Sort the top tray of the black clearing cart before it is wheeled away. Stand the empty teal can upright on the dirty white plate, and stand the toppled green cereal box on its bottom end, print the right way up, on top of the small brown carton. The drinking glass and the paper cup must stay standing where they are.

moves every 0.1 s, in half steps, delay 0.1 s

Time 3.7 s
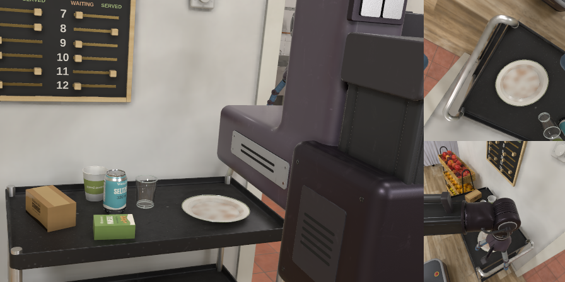C515 R565568613500600500407500462142t500418647i571541647m429541647e565507588

hold
R486500500502502502500t500506500i495497500m505497500
R466500497504504503500t500512500i490494500m510494500
R434500494507506505500t500511500i490494500m510494500
R404498491511508508500t500509499i491495499m509495499
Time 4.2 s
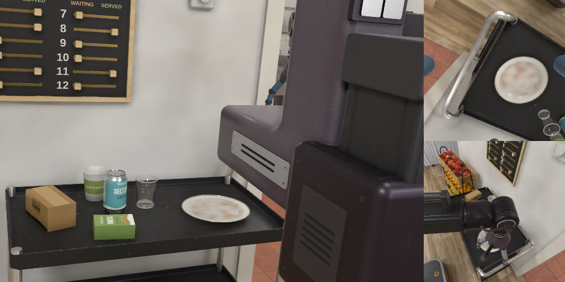C515 R559568613498600502407499464126t500429647i561535647m439535647e561507586

R386498491515512510500t500506500i491495500m509495500
R378496491516512513500t500505500i490495500m510495500
R376494491516512513500t500506500i496498500m504498500
R376494491516512513500t500507500i496498500m504498500
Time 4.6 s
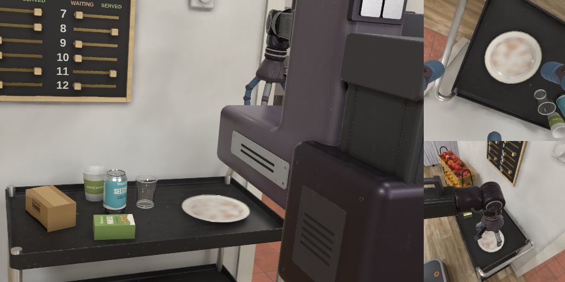C515 R538568611492599511405496471106t500437647i551530647m449530647e546507579

R376492489516512513500i500499500m500500499
R376492489514512514500t500504501i488493500m512493500
R376490489514510514500t500499500i498499500m502499500
R378490491514510512500t500501500i499500500m502499500
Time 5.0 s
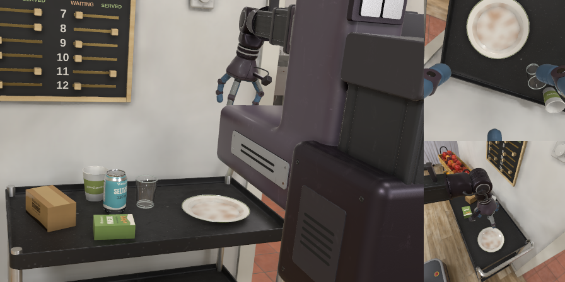C515 R516566609486597521403491477092t500442647i545526647m455526647e531507572

R378488491516510513500t500502500i504502500m496502500
R378486489516510513500t500503500
R378484489516508515500
R378484491516508515500
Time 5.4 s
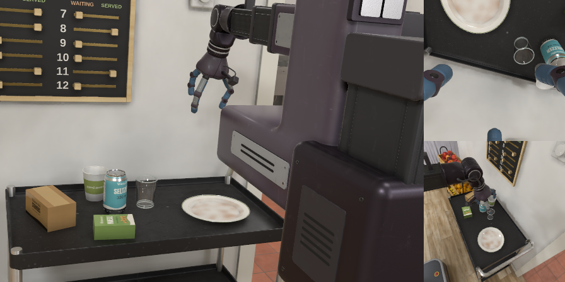C515 R491563607480592533403485482096t500444647i549528647m451528647e515507565

R378484491514508514500
R378482491514508514500
R378480491514508514500
R378480491516508515500
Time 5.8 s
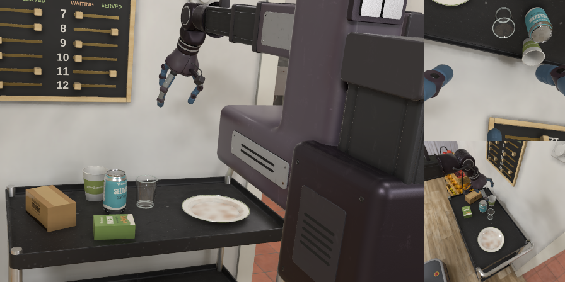C515 R469560606474587542404478486096t500444647i549528647m451528647e499507559

R378478493516506515500
R378478493514506514500
R390480493512506512500
R410482494511504510500
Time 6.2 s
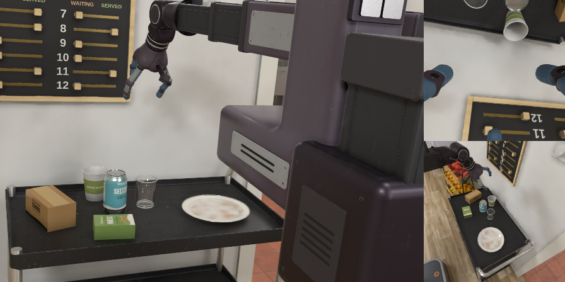C515 R450557605470582549405472488096t500444647i549528647m451528647e483507554

R440486497507502507500
hold
R492496501502500502500
R500500500
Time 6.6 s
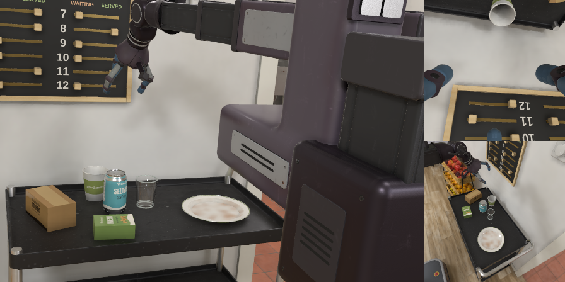C515 R442555605468579552406470488096t500444647i549528647m451528647e477506553

hold
hold
R500502500
R500510500e500510500
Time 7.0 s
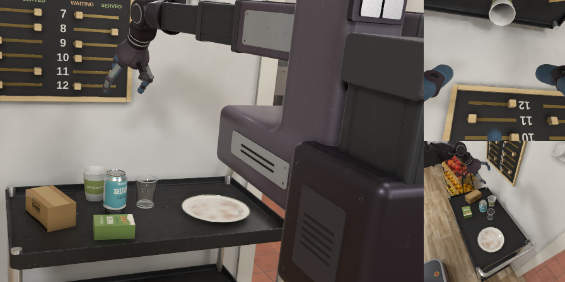C515 R442555604467579552406469487096t500444647i549528647m451528647e478507553

R500522500e500522500
R500534500e500534500
R500546500e500544502
R500556500e497550504
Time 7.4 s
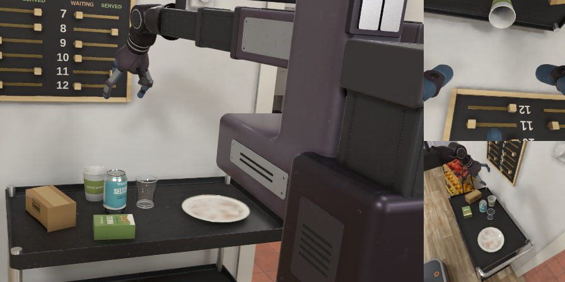C515 R442560604467579552406469487096t500444647i549528647m451528647e478512553

R500566500e497554506
R500568500e495554507
R500564500e497554504
R500564500e498554502
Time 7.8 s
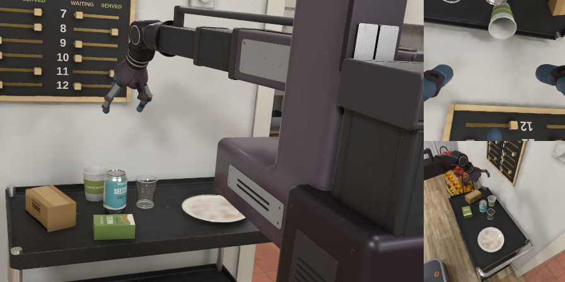C515 R442571604468580551405470488096t500444647i549528647m451528647e477522553

R500562500e500554502
R500562500e500554502
R500560500e500554500
R500564500e500554502
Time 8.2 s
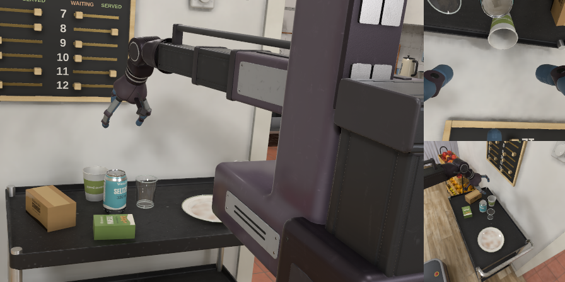C515 R442581604468580551405470488096t500444647i549528647m451528647e477532553

R500562500e500554502
R500562500e500554502
R500560500e500554500
R500560500e500554500
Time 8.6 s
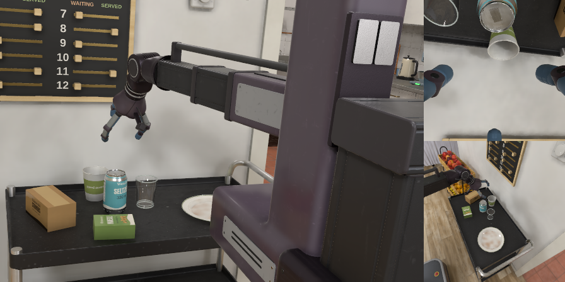C515 R442592604468580551405470488096t500444647i549528647m451528647e477542553

R500560500e500554500
R500562500e500554502
R500562500e500554502
R500560500e500554502
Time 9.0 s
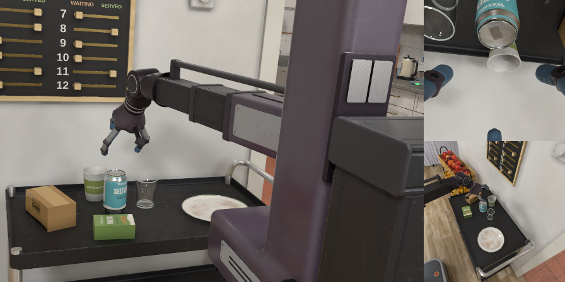C515 R442601604468580551405470488096t500444647i549528647m451528647e477552553

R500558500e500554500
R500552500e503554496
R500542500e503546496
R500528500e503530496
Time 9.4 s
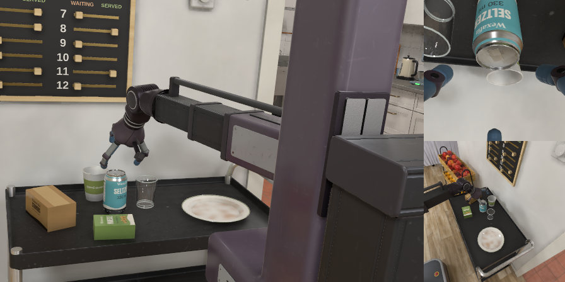C515 R442610604468579552406469487096t500444647i549528647m451528647e477562553

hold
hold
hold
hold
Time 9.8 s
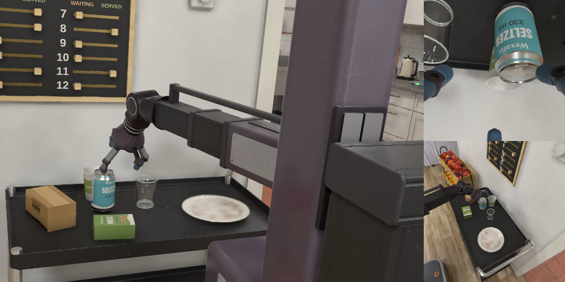C515 R442612604467579552406469487096t500444647i549528647m451528647e477563553

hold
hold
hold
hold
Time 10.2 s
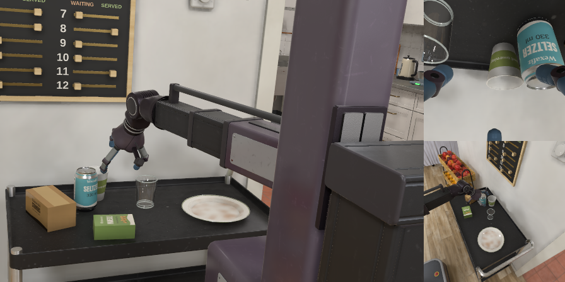C515 R442612604467579552406469487096t500444647i549528647m451528647e477563553

R480500501500498500500
R455500501500496500500
R419500502500492500500
R399500501500490500500
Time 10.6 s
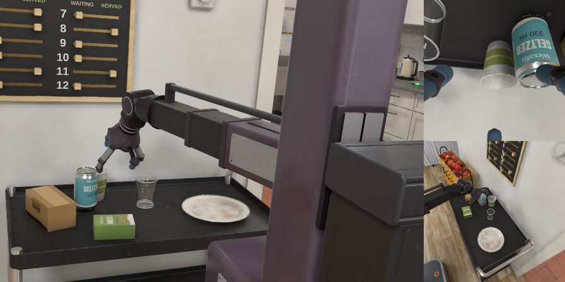C515 R435612604466579552406469485096t500444647i549528647m451528647e472563554

R403500499500488500500
R423500500
R456500499500494502500
hold
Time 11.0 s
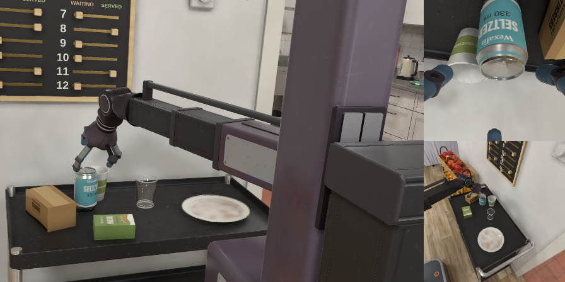C515 R420612604464579550407470480096t500444647i549528647m451528647e460563555

R496500499
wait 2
R500504500
R500518500e500518500
R500536500e498536500
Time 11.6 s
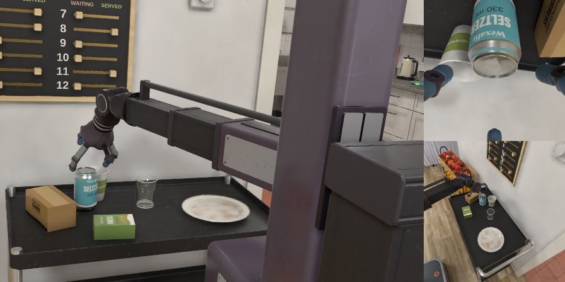C515 R420612604463579549407469480096t500444647i549528647m451528647e460564555

R500554502e497548504
R500564502e495554505
R502564500e495554505
R502558500e498554500
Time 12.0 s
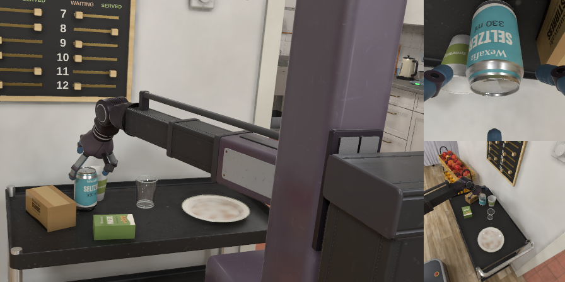C515 R420621604463579549407469480096t500444647i549528647m451528647e459574556

R500544500e503548496
R500526500
hold
hold
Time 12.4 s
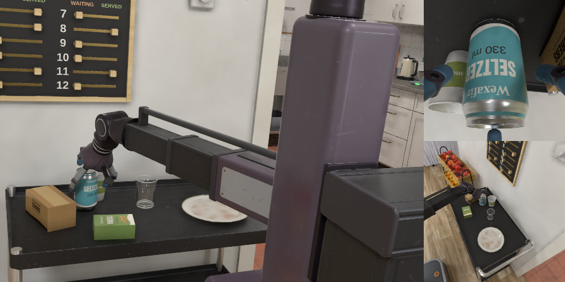C515 R420628604463579549407469480096t500444647i549528647m451528647e460580556

hold
Rt500505500i496498500m504498500
hold
Rm504498500
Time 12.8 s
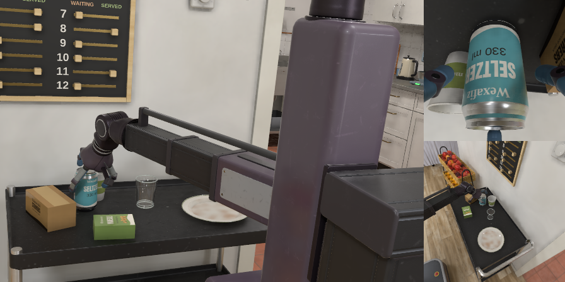C515 R420628604463579549407469480090t500448647i546527647m454527647e460580556

Rt500502500i496498500m504497500
Rt500504500i496498500m504497500
Ri496498500m504497500
Rt500504500i496498500m504498500
Rt500505500i496497500m504498500
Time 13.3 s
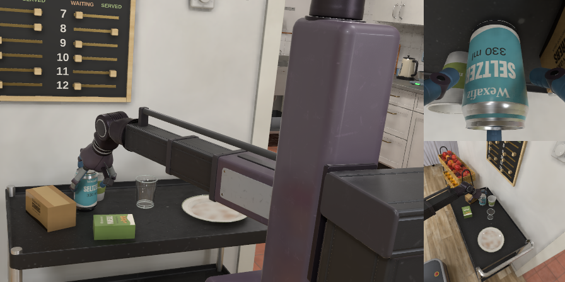C515 R420628604463579549407469480080t500452647i542524647m459524647e460580556

Rt500505500i496497500m504498500
Rt500505500i496497500m504498500
Rt500506500i495498500m504498500
Rt500506500i495497500m505497500
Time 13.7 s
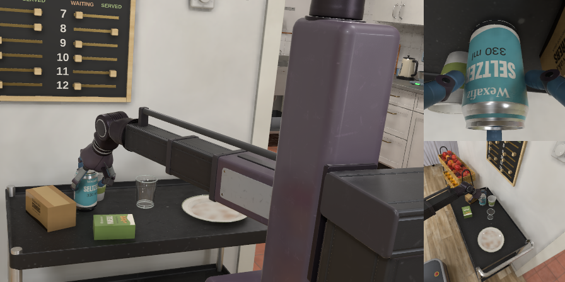C515 R420628604463579549407469480070t500458647i537521647m463522647e460580556

Rt500503499i496498499m503498499
Rt500504498i494496498m506496498
hold
Rm506497499
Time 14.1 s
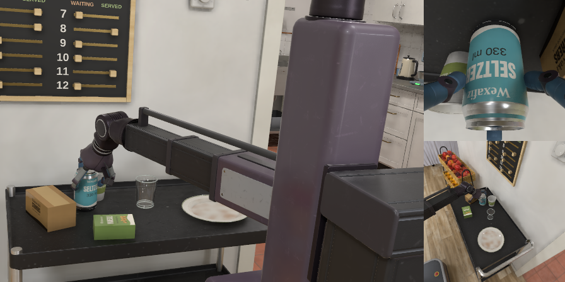C515 R420628604463579549407469480068t500459646i536521647m464521646e460580556

hold
hold
R507496497504500503500
R517490493507500505500
R532482489511502510500
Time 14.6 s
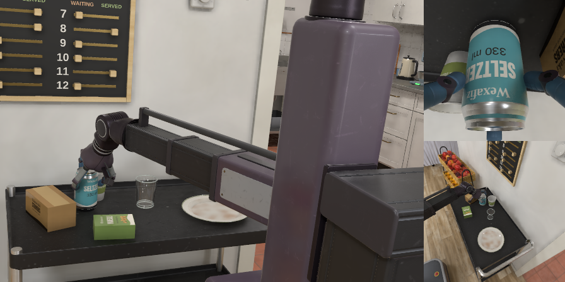C515 R421627604462578550408468479068t500459646i537521646m464521646e461580554

R547476485512502514500
R572472479514504514500
R597472472514504514500
R614478469510506512500
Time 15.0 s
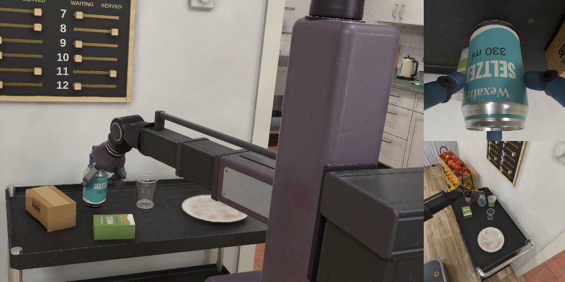C515 R432623601457570557410462478068t500459646i537521646m464521646e475580547

R622484470507508507500
R621492474505510505500
R623494478504512503500
R624496485504512503500
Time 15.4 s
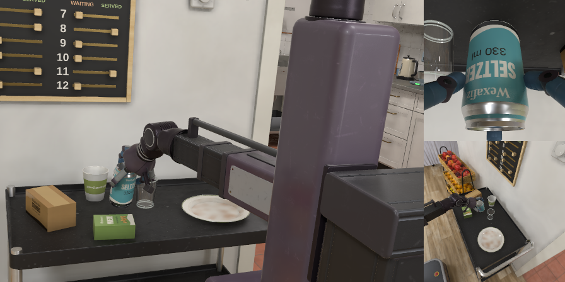C515 R454620596457566562411459482067t500459646i537521646m464521646e495580538

R625494493504514501500
R625492505504516501500
R623492517504516499500
R619492528504518499500
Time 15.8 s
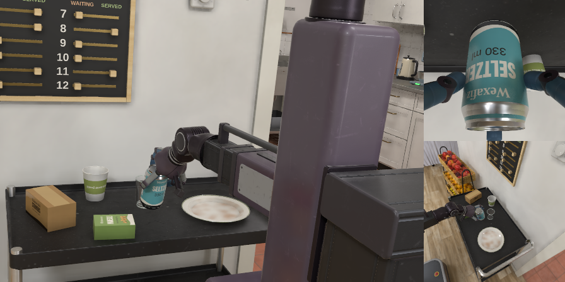C515 R477619597462564567410459489067t500459646i537521646m464521646e512580534

R618494536504518499500
R617498544502518498500
R616504548501518496500
R614510548497518495500
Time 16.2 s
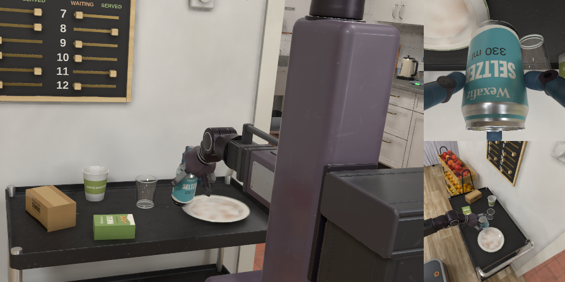C515 R498619604470563571408460498067t500459646i537521646m464521646e525580537

R610514545493518493500
R593514539493516495500
R572512531493512495500
R542508519
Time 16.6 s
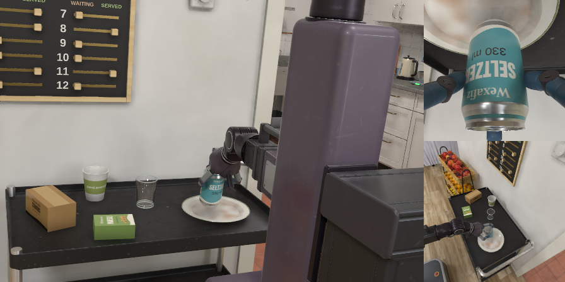C515 R515621612479567571408463508067t500459646i537521646m464521646e535580544

hold
hold
R500500498500502500500
hold
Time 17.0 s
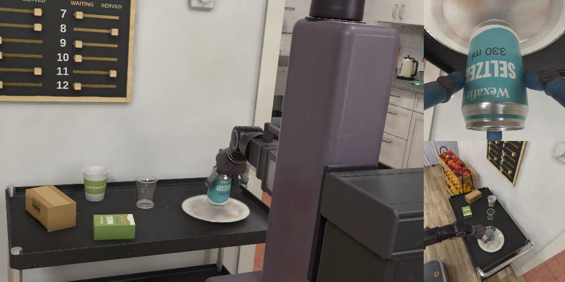C515 R518622613481568571407464509067t500459646i537521646m464521646e536580545

hold
hold
R499504504496500497500
R499508506494500497500
R499510506492500499500
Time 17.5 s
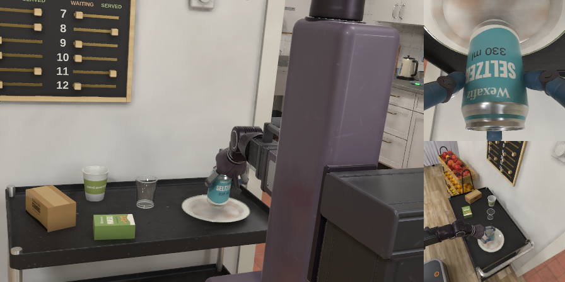C515 R518622613481569570407464510067t500459646i537521646m464521646e536580546

R499510506492500499500
R499510506492500499500
R497510506492500497500
R497510506492500497500
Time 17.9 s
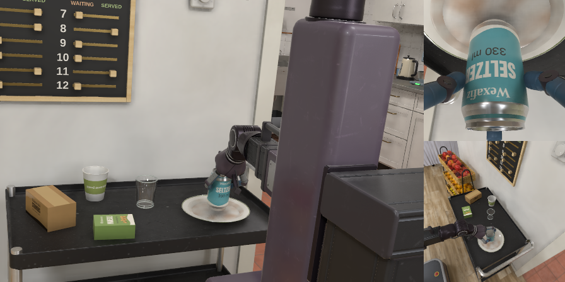C515 R517624614482572567407465512067t500459646i537521646m464521646e535580549

R499510506492500499500
R499510506492500499500
R499508506492500499500
R499508506492500497500i495496499
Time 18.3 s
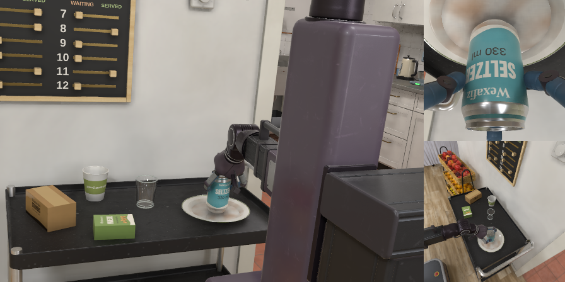C515 R517626615483575564406467513067t500459646i537521646m464521646e534580552

R499508506494500499500
R499508504494500499500
R500506502
R500498498500500500500
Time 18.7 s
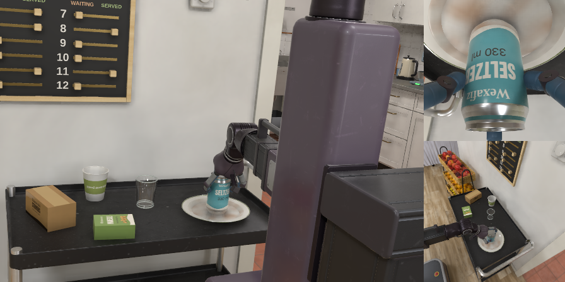C515 R517627615483577561406468514067t500459646i536521646m463521646e534580554

hold
hold
hold
hold
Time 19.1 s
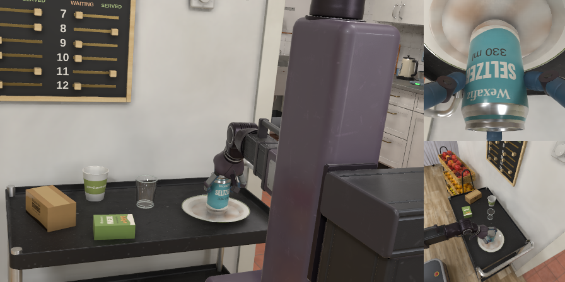C515 R517627615483577561406468514068t500458646i537521646m463521647e534579553

hold
Rt500502500i498498500m503499500
Rt500501500i499500500m500499500
Rt500499500i501500500m499500500
Rt500498500i501501500m499501500
Rt500497500i502501500m498501500
Rt500497500i503501500m498502500
Rt500492500i507504500m493504500
Rt500491500i508505500m492505500
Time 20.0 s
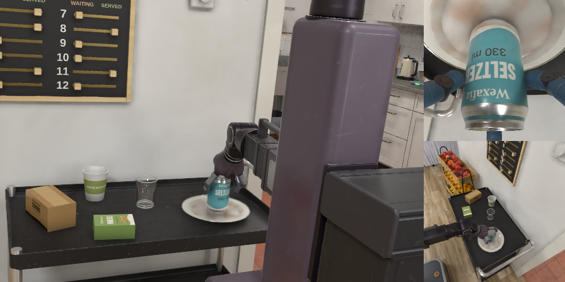C515 R517627615483577561406468514075t500455646i539523646m461523647e534579553

hold
Rt500496500
hold
hold
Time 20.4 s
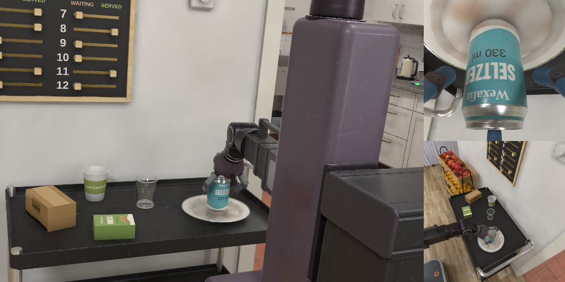C515 R517627615483577561406468514092t500446646i546527646m454527647e534579553

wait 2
R498496490502502502500t500495500i505502500m495503500
R495492479505504505500t500493500i506503500m494504500
R486488459509506509500m495503500
R470486445508506513500i503502500
R444488431505506517500
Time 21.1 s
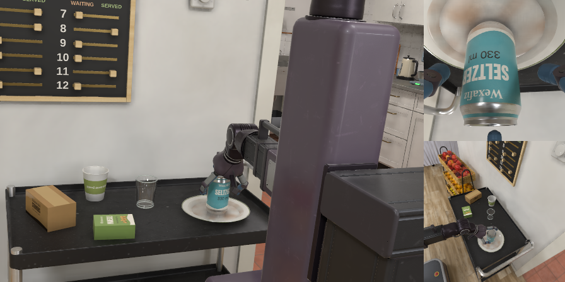C515 R515625611482574564408464516104t500440646i552530647m448530647e533580545

R419490423499504520500
R401496422495502521500
R392502425491500521500
R392506429489500521500
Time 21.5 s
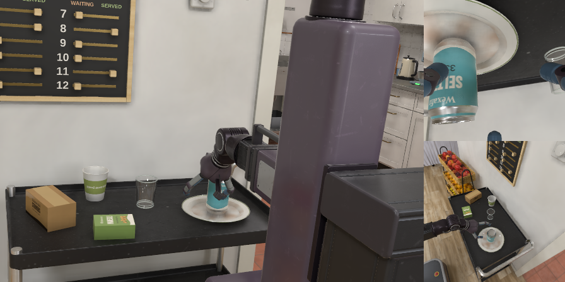C515 R498624595474572564414453519105t500439646i552530647m448530647e524579533

R392506429487500518500
R392504429487500518500
R390504426487500518500
R390504426485500520500
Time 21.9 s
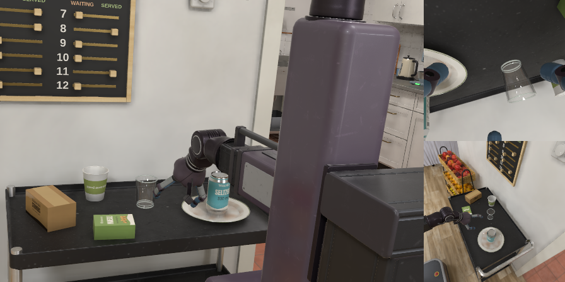C515 R481625584467574559419446523105t500439646i552530647m448530647e513579525

R390504428485500520500
R392502429485500520500
R393500431485498518500
R408500439488498514500
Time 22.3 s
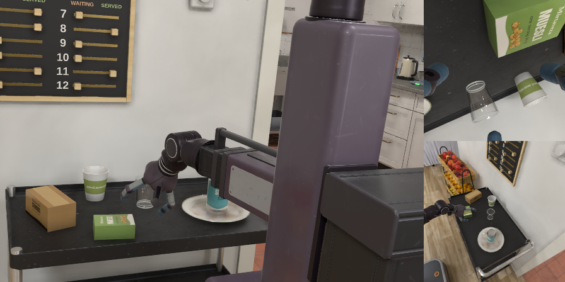C515 R461625570459574553426439528105t500439646i552530647m448530647e501580518

R428498453490500513500
R458498471
hold
hold
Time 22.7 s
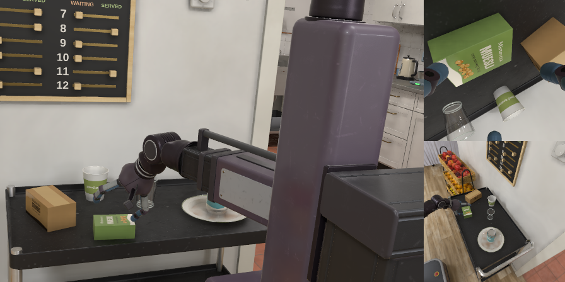C515 R450625562454574549430436532105t500439646i552530647m448530647e495580514

hold
hold
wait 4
R498510502495500495500
R495520503490502488500
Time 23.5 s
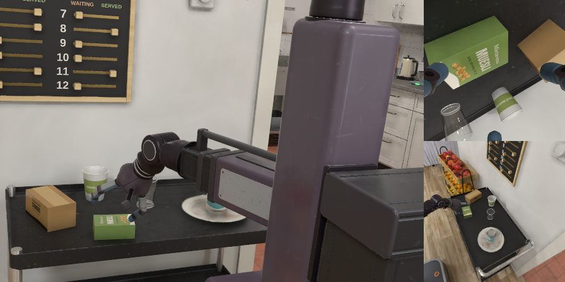C515 R449625562454574549430436532105t500439646i552530647m448530647e495580515

R493534505481506479500
R491540507476510474500
R487542508472512469500
R484540512473512467500
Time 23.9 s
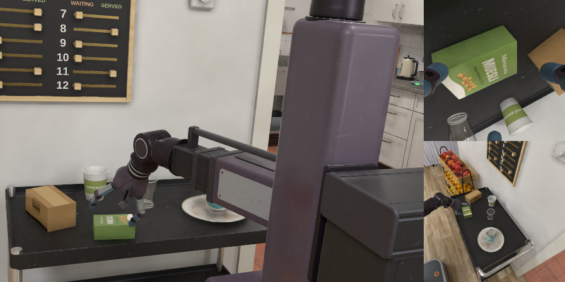C515 R448631563465584541424449541105t500439646i552530647m448530647e486579521

R484536512475514468500
R484530512475516468500
R484524510474516470500
R486518512474518470500
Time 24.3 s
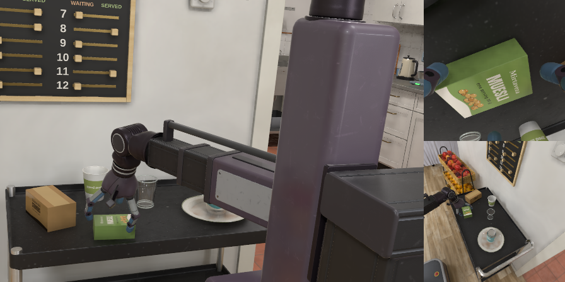C515 R446638564487595529421472554105t500439646i552530647m448530647e471580531

R490512513474518470500
R492506511477518468500
R495502509478518472500
R495500507482516475500
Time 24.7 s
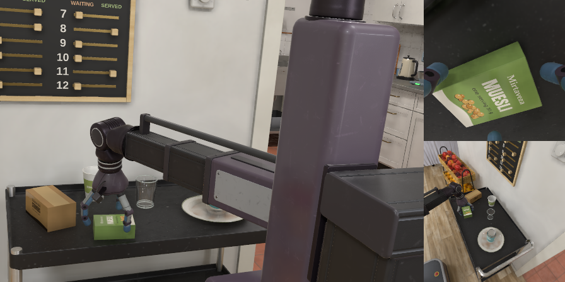C515 R445640566507599515424496565105t500439646i552530647m448530647e457579541

R497498508487512482500
R497496506490508486500
R500496502493506493500
R500498500
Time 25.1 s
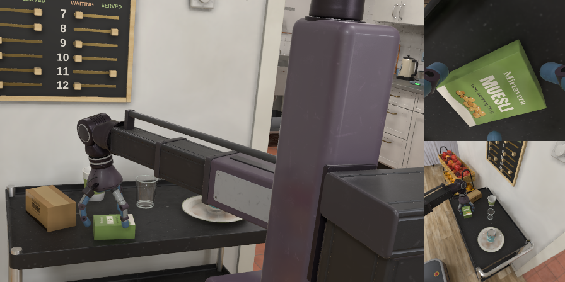C515 R445640567519598506430510570105t500439646i552530647m448530647e451579547

R500500500
hold
hold
R500504500
R500516500e498516500
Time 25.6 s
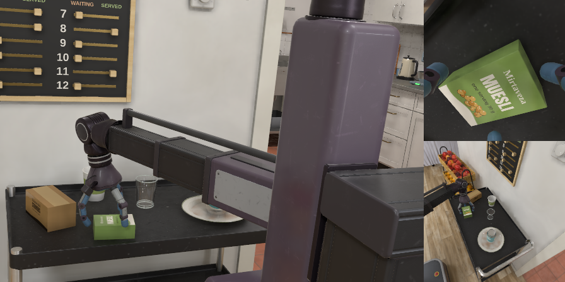C515 R445640567520598504430511571105t500439646i552530647m448530647e451580547

R500528500e498530498
R500534500e498534500
R500524500e498524500
hold
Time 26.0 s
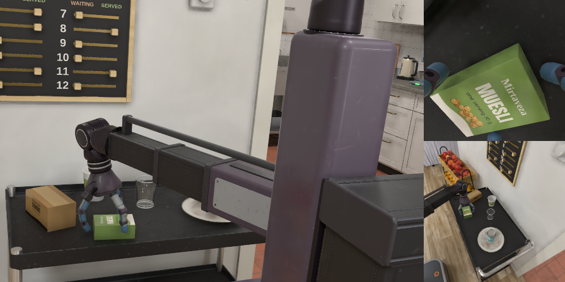C515 R445645567520598504430511571105t500439646i552530647m448530647e451585547

hold
hold
Rt500506500i497498500m503498500
Rt500508500i496497500m504497500
Rt500506500i496497500
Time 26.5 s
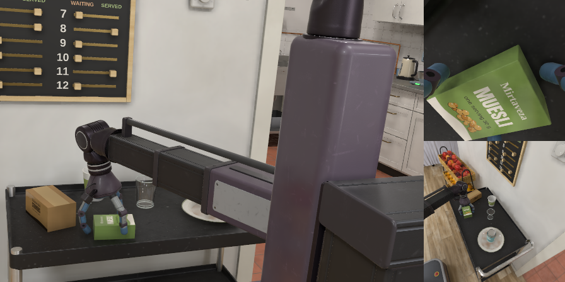C515 R445645567520598504430511571099t500444646i550529647m450529647e451585547

Rt500502500i496498500m504497500
Ri495498500m504498500
Ri495498500m504498500
Rt500502500i496497500m504498500
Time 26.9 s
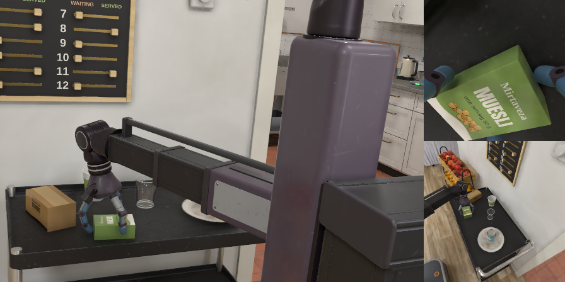C515 R445645567520598504430511571090t500446646i545526647m454526647e451585547

Rt500503500i496497500m504498500
Rt500504500i496497500m504498500
Rt500505500i496498500m504498500
Rt500505500i496498500m504497500
Rt500502500i497499500m503498500
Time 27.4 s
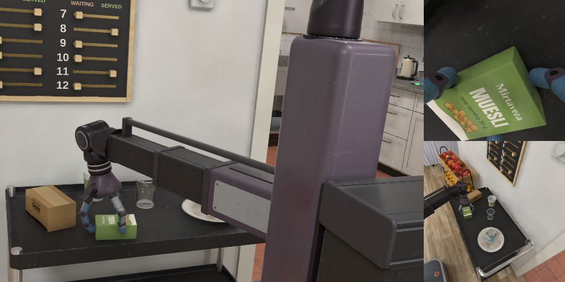C515 R445645567520598504430511571082t500450646i542524647m458524647e451585547

Rt500505500i493496499m507496499
Ri492496499
Rt500506500i492495499m508495499
Ri494497499
Ri496498499
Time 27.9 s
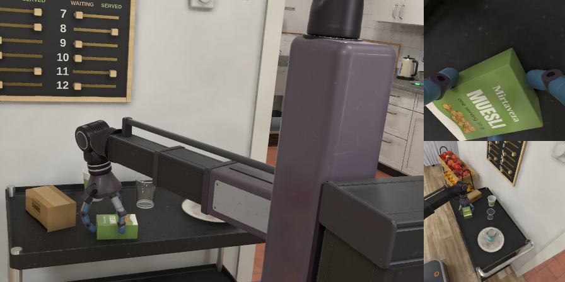C515 R445645567520598504430511571078t500451647i539522646m460524646e451585547

hold
Rm506494499
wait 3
R500494500e500494500
R500478500e500480500
R500460500e500462500
R500448500e498450500
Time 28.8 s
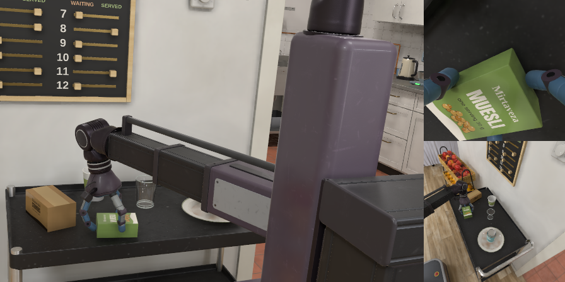C515 R445642567520598504430511571078t500451647i538522646m459524646e451582547

R500446500e500448500
R500456500e500456500
R500474500
Rt500506499i497498500m506493499
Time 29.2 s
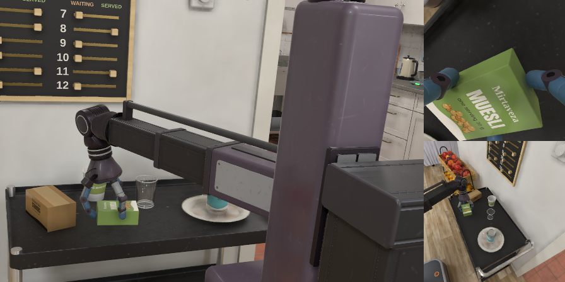C515 R445634567520598504430511571078t500451647i538522646m459524646e451574547

hold
hold
R498502502503502507500
R492504501506506513500
R488506500512510524500
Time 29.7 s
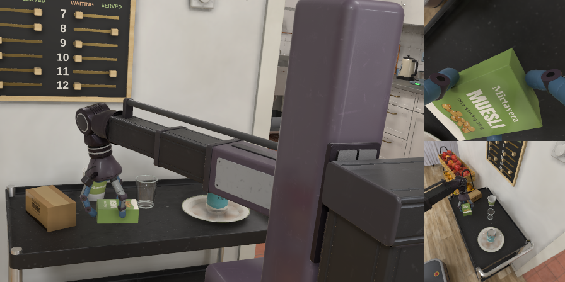C515 R444634567518598505431509572078t500451646i539522646m459523646e452573546

R482504499516514531500
R480500499517516537500
R478494499516518539500
R478490499516518539500
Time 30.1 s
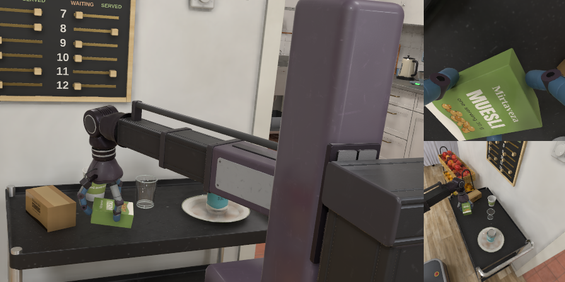C515 R440635567500599513437490577078t500451646i538522646m459523646e460573541

R478486499517518537500
R476482500517518537500
R474476500516518539500
R474472500516518539500
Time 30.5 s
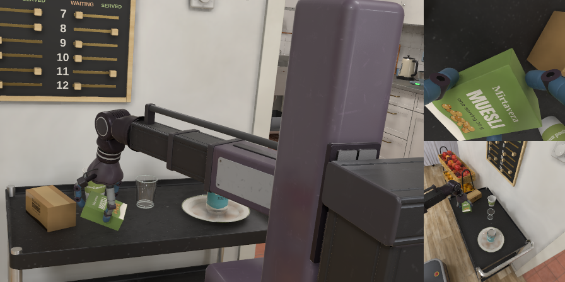C515 R436632567479595524451469582078t500451646i538522646m459523646e467573534

R472468500516518539500
R469464503514518539500
R467460503514516541500i498498500m506494499
R467456505512516540500
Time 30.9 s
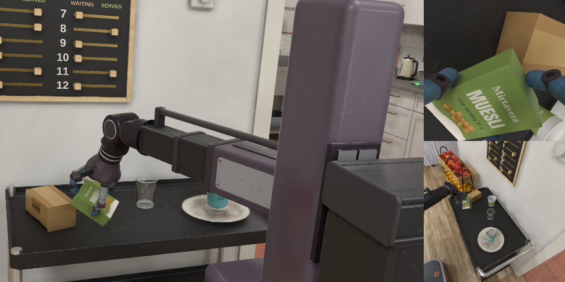C515 R430626568461585535470452583078t500451646i538522646m459523646e472574528

R465452507512516540500
R462448508512516540500
R462444512510516540500
R461442514510516540500
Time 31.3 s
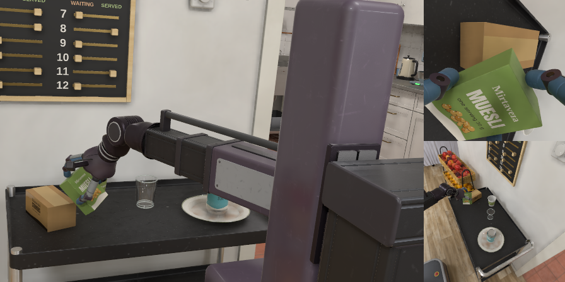C515 R423617569446570546492441581078t500451646i539522646m459523646e475574524

R461440516508516542500
R461440518508516542500
R460438520507514544500
R460434524507512544500
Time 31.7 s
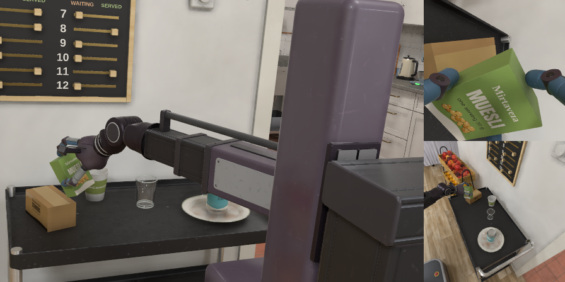C515 R415606572435553554515439578078t500451646i539522646m459523646e474573522

R458432526507512544500
R457430528505510543500
R457430528504510541500
R464438525504508537500
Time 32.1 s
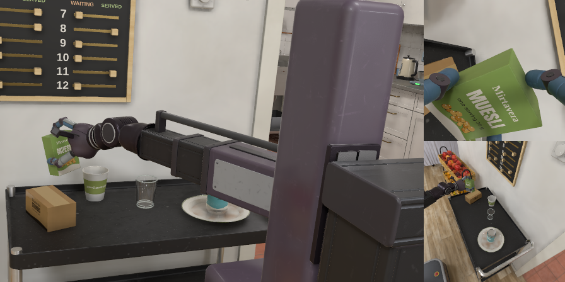C515 R407594577428533561537444574078t500451646i539522646m459523646e470574524

R473450520504506529500
R484470512503502519500
hold
hold
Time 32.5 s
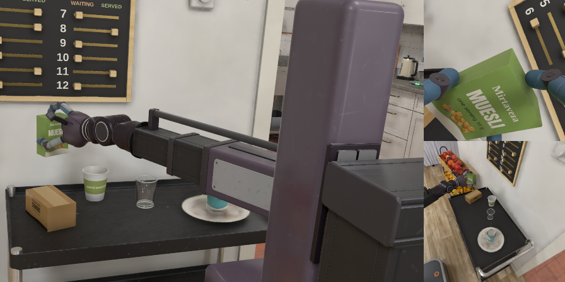C515 R403586581425520564548449572078t500451646i539522646m459523646e468574525

hold
hold
hold
R500508500e500506500
R500520500e500520500
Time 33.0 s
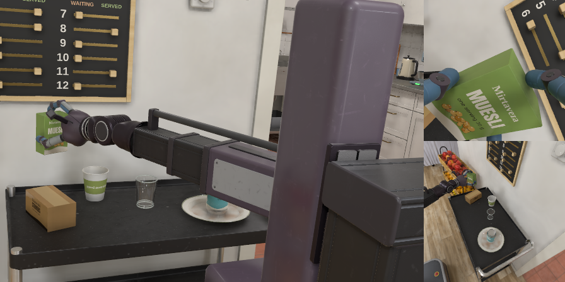C515 R403586581425519564548449572078t500451646i539522646m459523646e468574525

R500538500e500536500
R500554500e500548500
R500566500e498554502
R500566500e498554502
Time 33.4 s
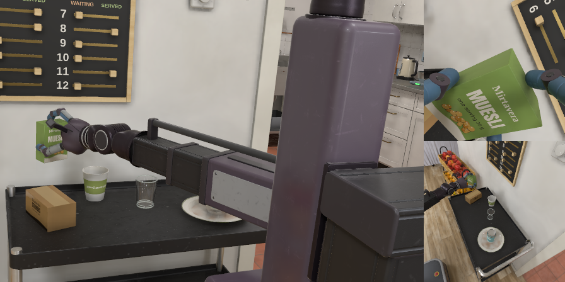C515 R403595581425520563548450572078t500451646i539522646m459523646e468582525

R500562500e500554502
R500560500e500554500
R500562500e500554500
R500560500i499497500e500554500
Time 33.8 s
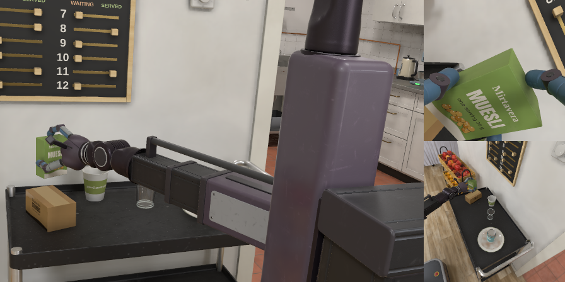C515 R403604581426521563547450572078t500451646i539522646m459523646e467592525

R500558500e500554500
R500554500e500554500
R500548500e502554500
R502534500e502540500
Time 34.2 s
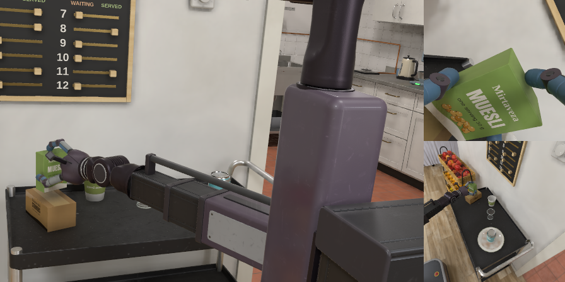C515 R403614581425520564548449572078t500451646i539521647m459523646e468602525

hold
hold
R500498500i497499500
hold
hold
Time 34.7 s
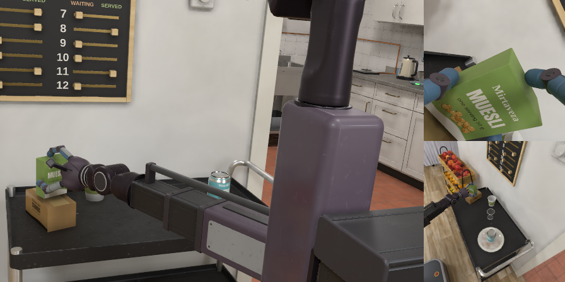C515 R403616581425519564548449572078t500451646i539521647m459523646e468604525

R500500500498500500500
R498504502498500498500
R498508502496500497500
R498510502497500495500
R500508502
R500508502497500495500
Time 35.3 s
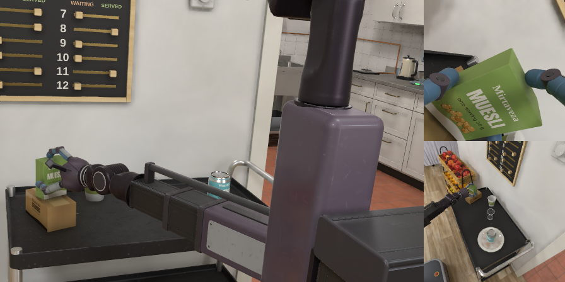C515 R402617581426521563547450572078t500451646i539521647m459523646e467604526

R500500500500500500500
hold
hold
hold
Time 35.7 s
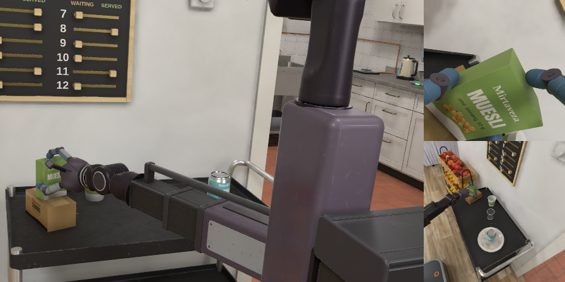C515 R402617581426521563547450572078t500451646i539522647m459524647e467604526

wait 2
R500502500t500504500i498499500m504495500
Rt500501500i499500500m501498500
Rt500499500i501500500m499500500
Rt500499500i501501500m499501500
Rt500498500i502501500m498501500
Rt500498500i503501500m498501500
Rt500494500i506504500m495502500
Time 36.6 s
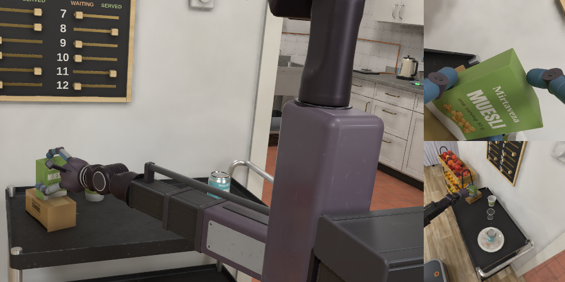C515 R402618581426522563547450573083t500448646i541523647m457525647e467604526

Rt500490500i511507500m491505500
R500500500500500500500t500486500i514509500m487507500
Rt500486500i516510500m485508500
Rt500489500m488506500
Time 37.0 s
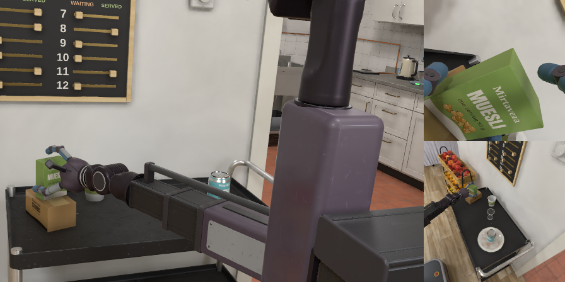C515 R402618581426522563547450573114t500434647i556532647m444532647e467604526

hold
hold
hold
hold
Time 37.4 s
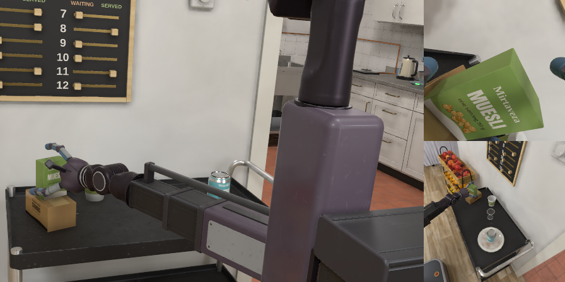C515 R402618581426522563547450573128t500428647i562536647m438536647e467604526

hold
R502500498
R511500492
R528500478
R553500456
R577500435
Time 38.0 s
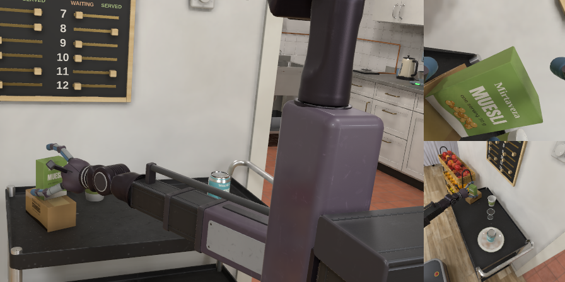C515 R405618579426522563547450573128t500428647i562536647m438536647e471604522

R591500423
R591500421
R579500431
R561500445
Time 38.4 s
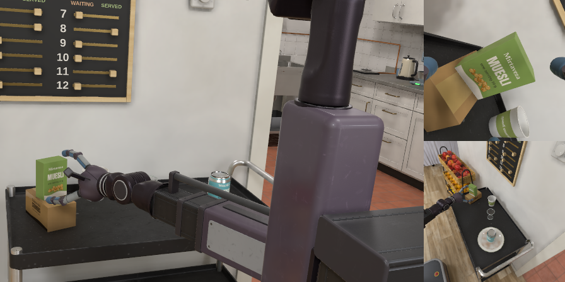C515 R421618565426522563547450573128t500428647i562536647m438536647e487604509

R537500467
hold
hold
hold
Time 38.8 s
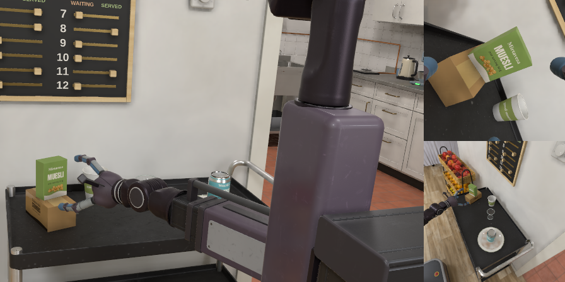C515 R427618560426522563547450573128t500428647i562536647m438536647e492604505

hold
hold
hold
hold
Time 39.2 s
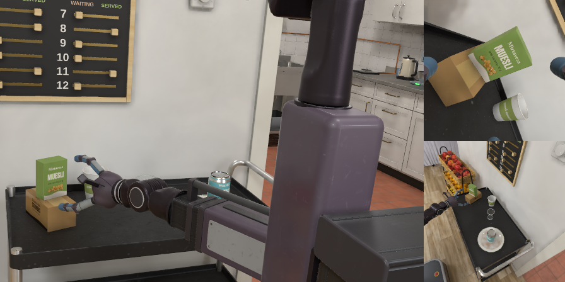C515 R427618560426522563547450573128t500428647i562536647m438536647e492604505

hold
hold
hold
hold
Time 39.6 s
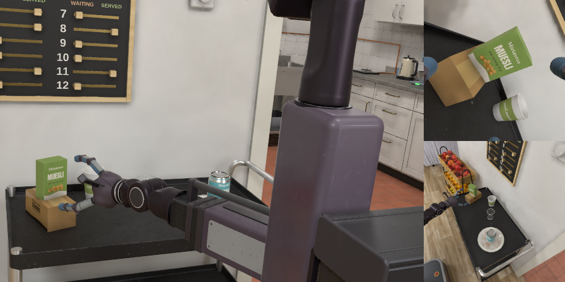C515 R427618560426522563547450573128t500428647i562536647m438536647e492604505

done
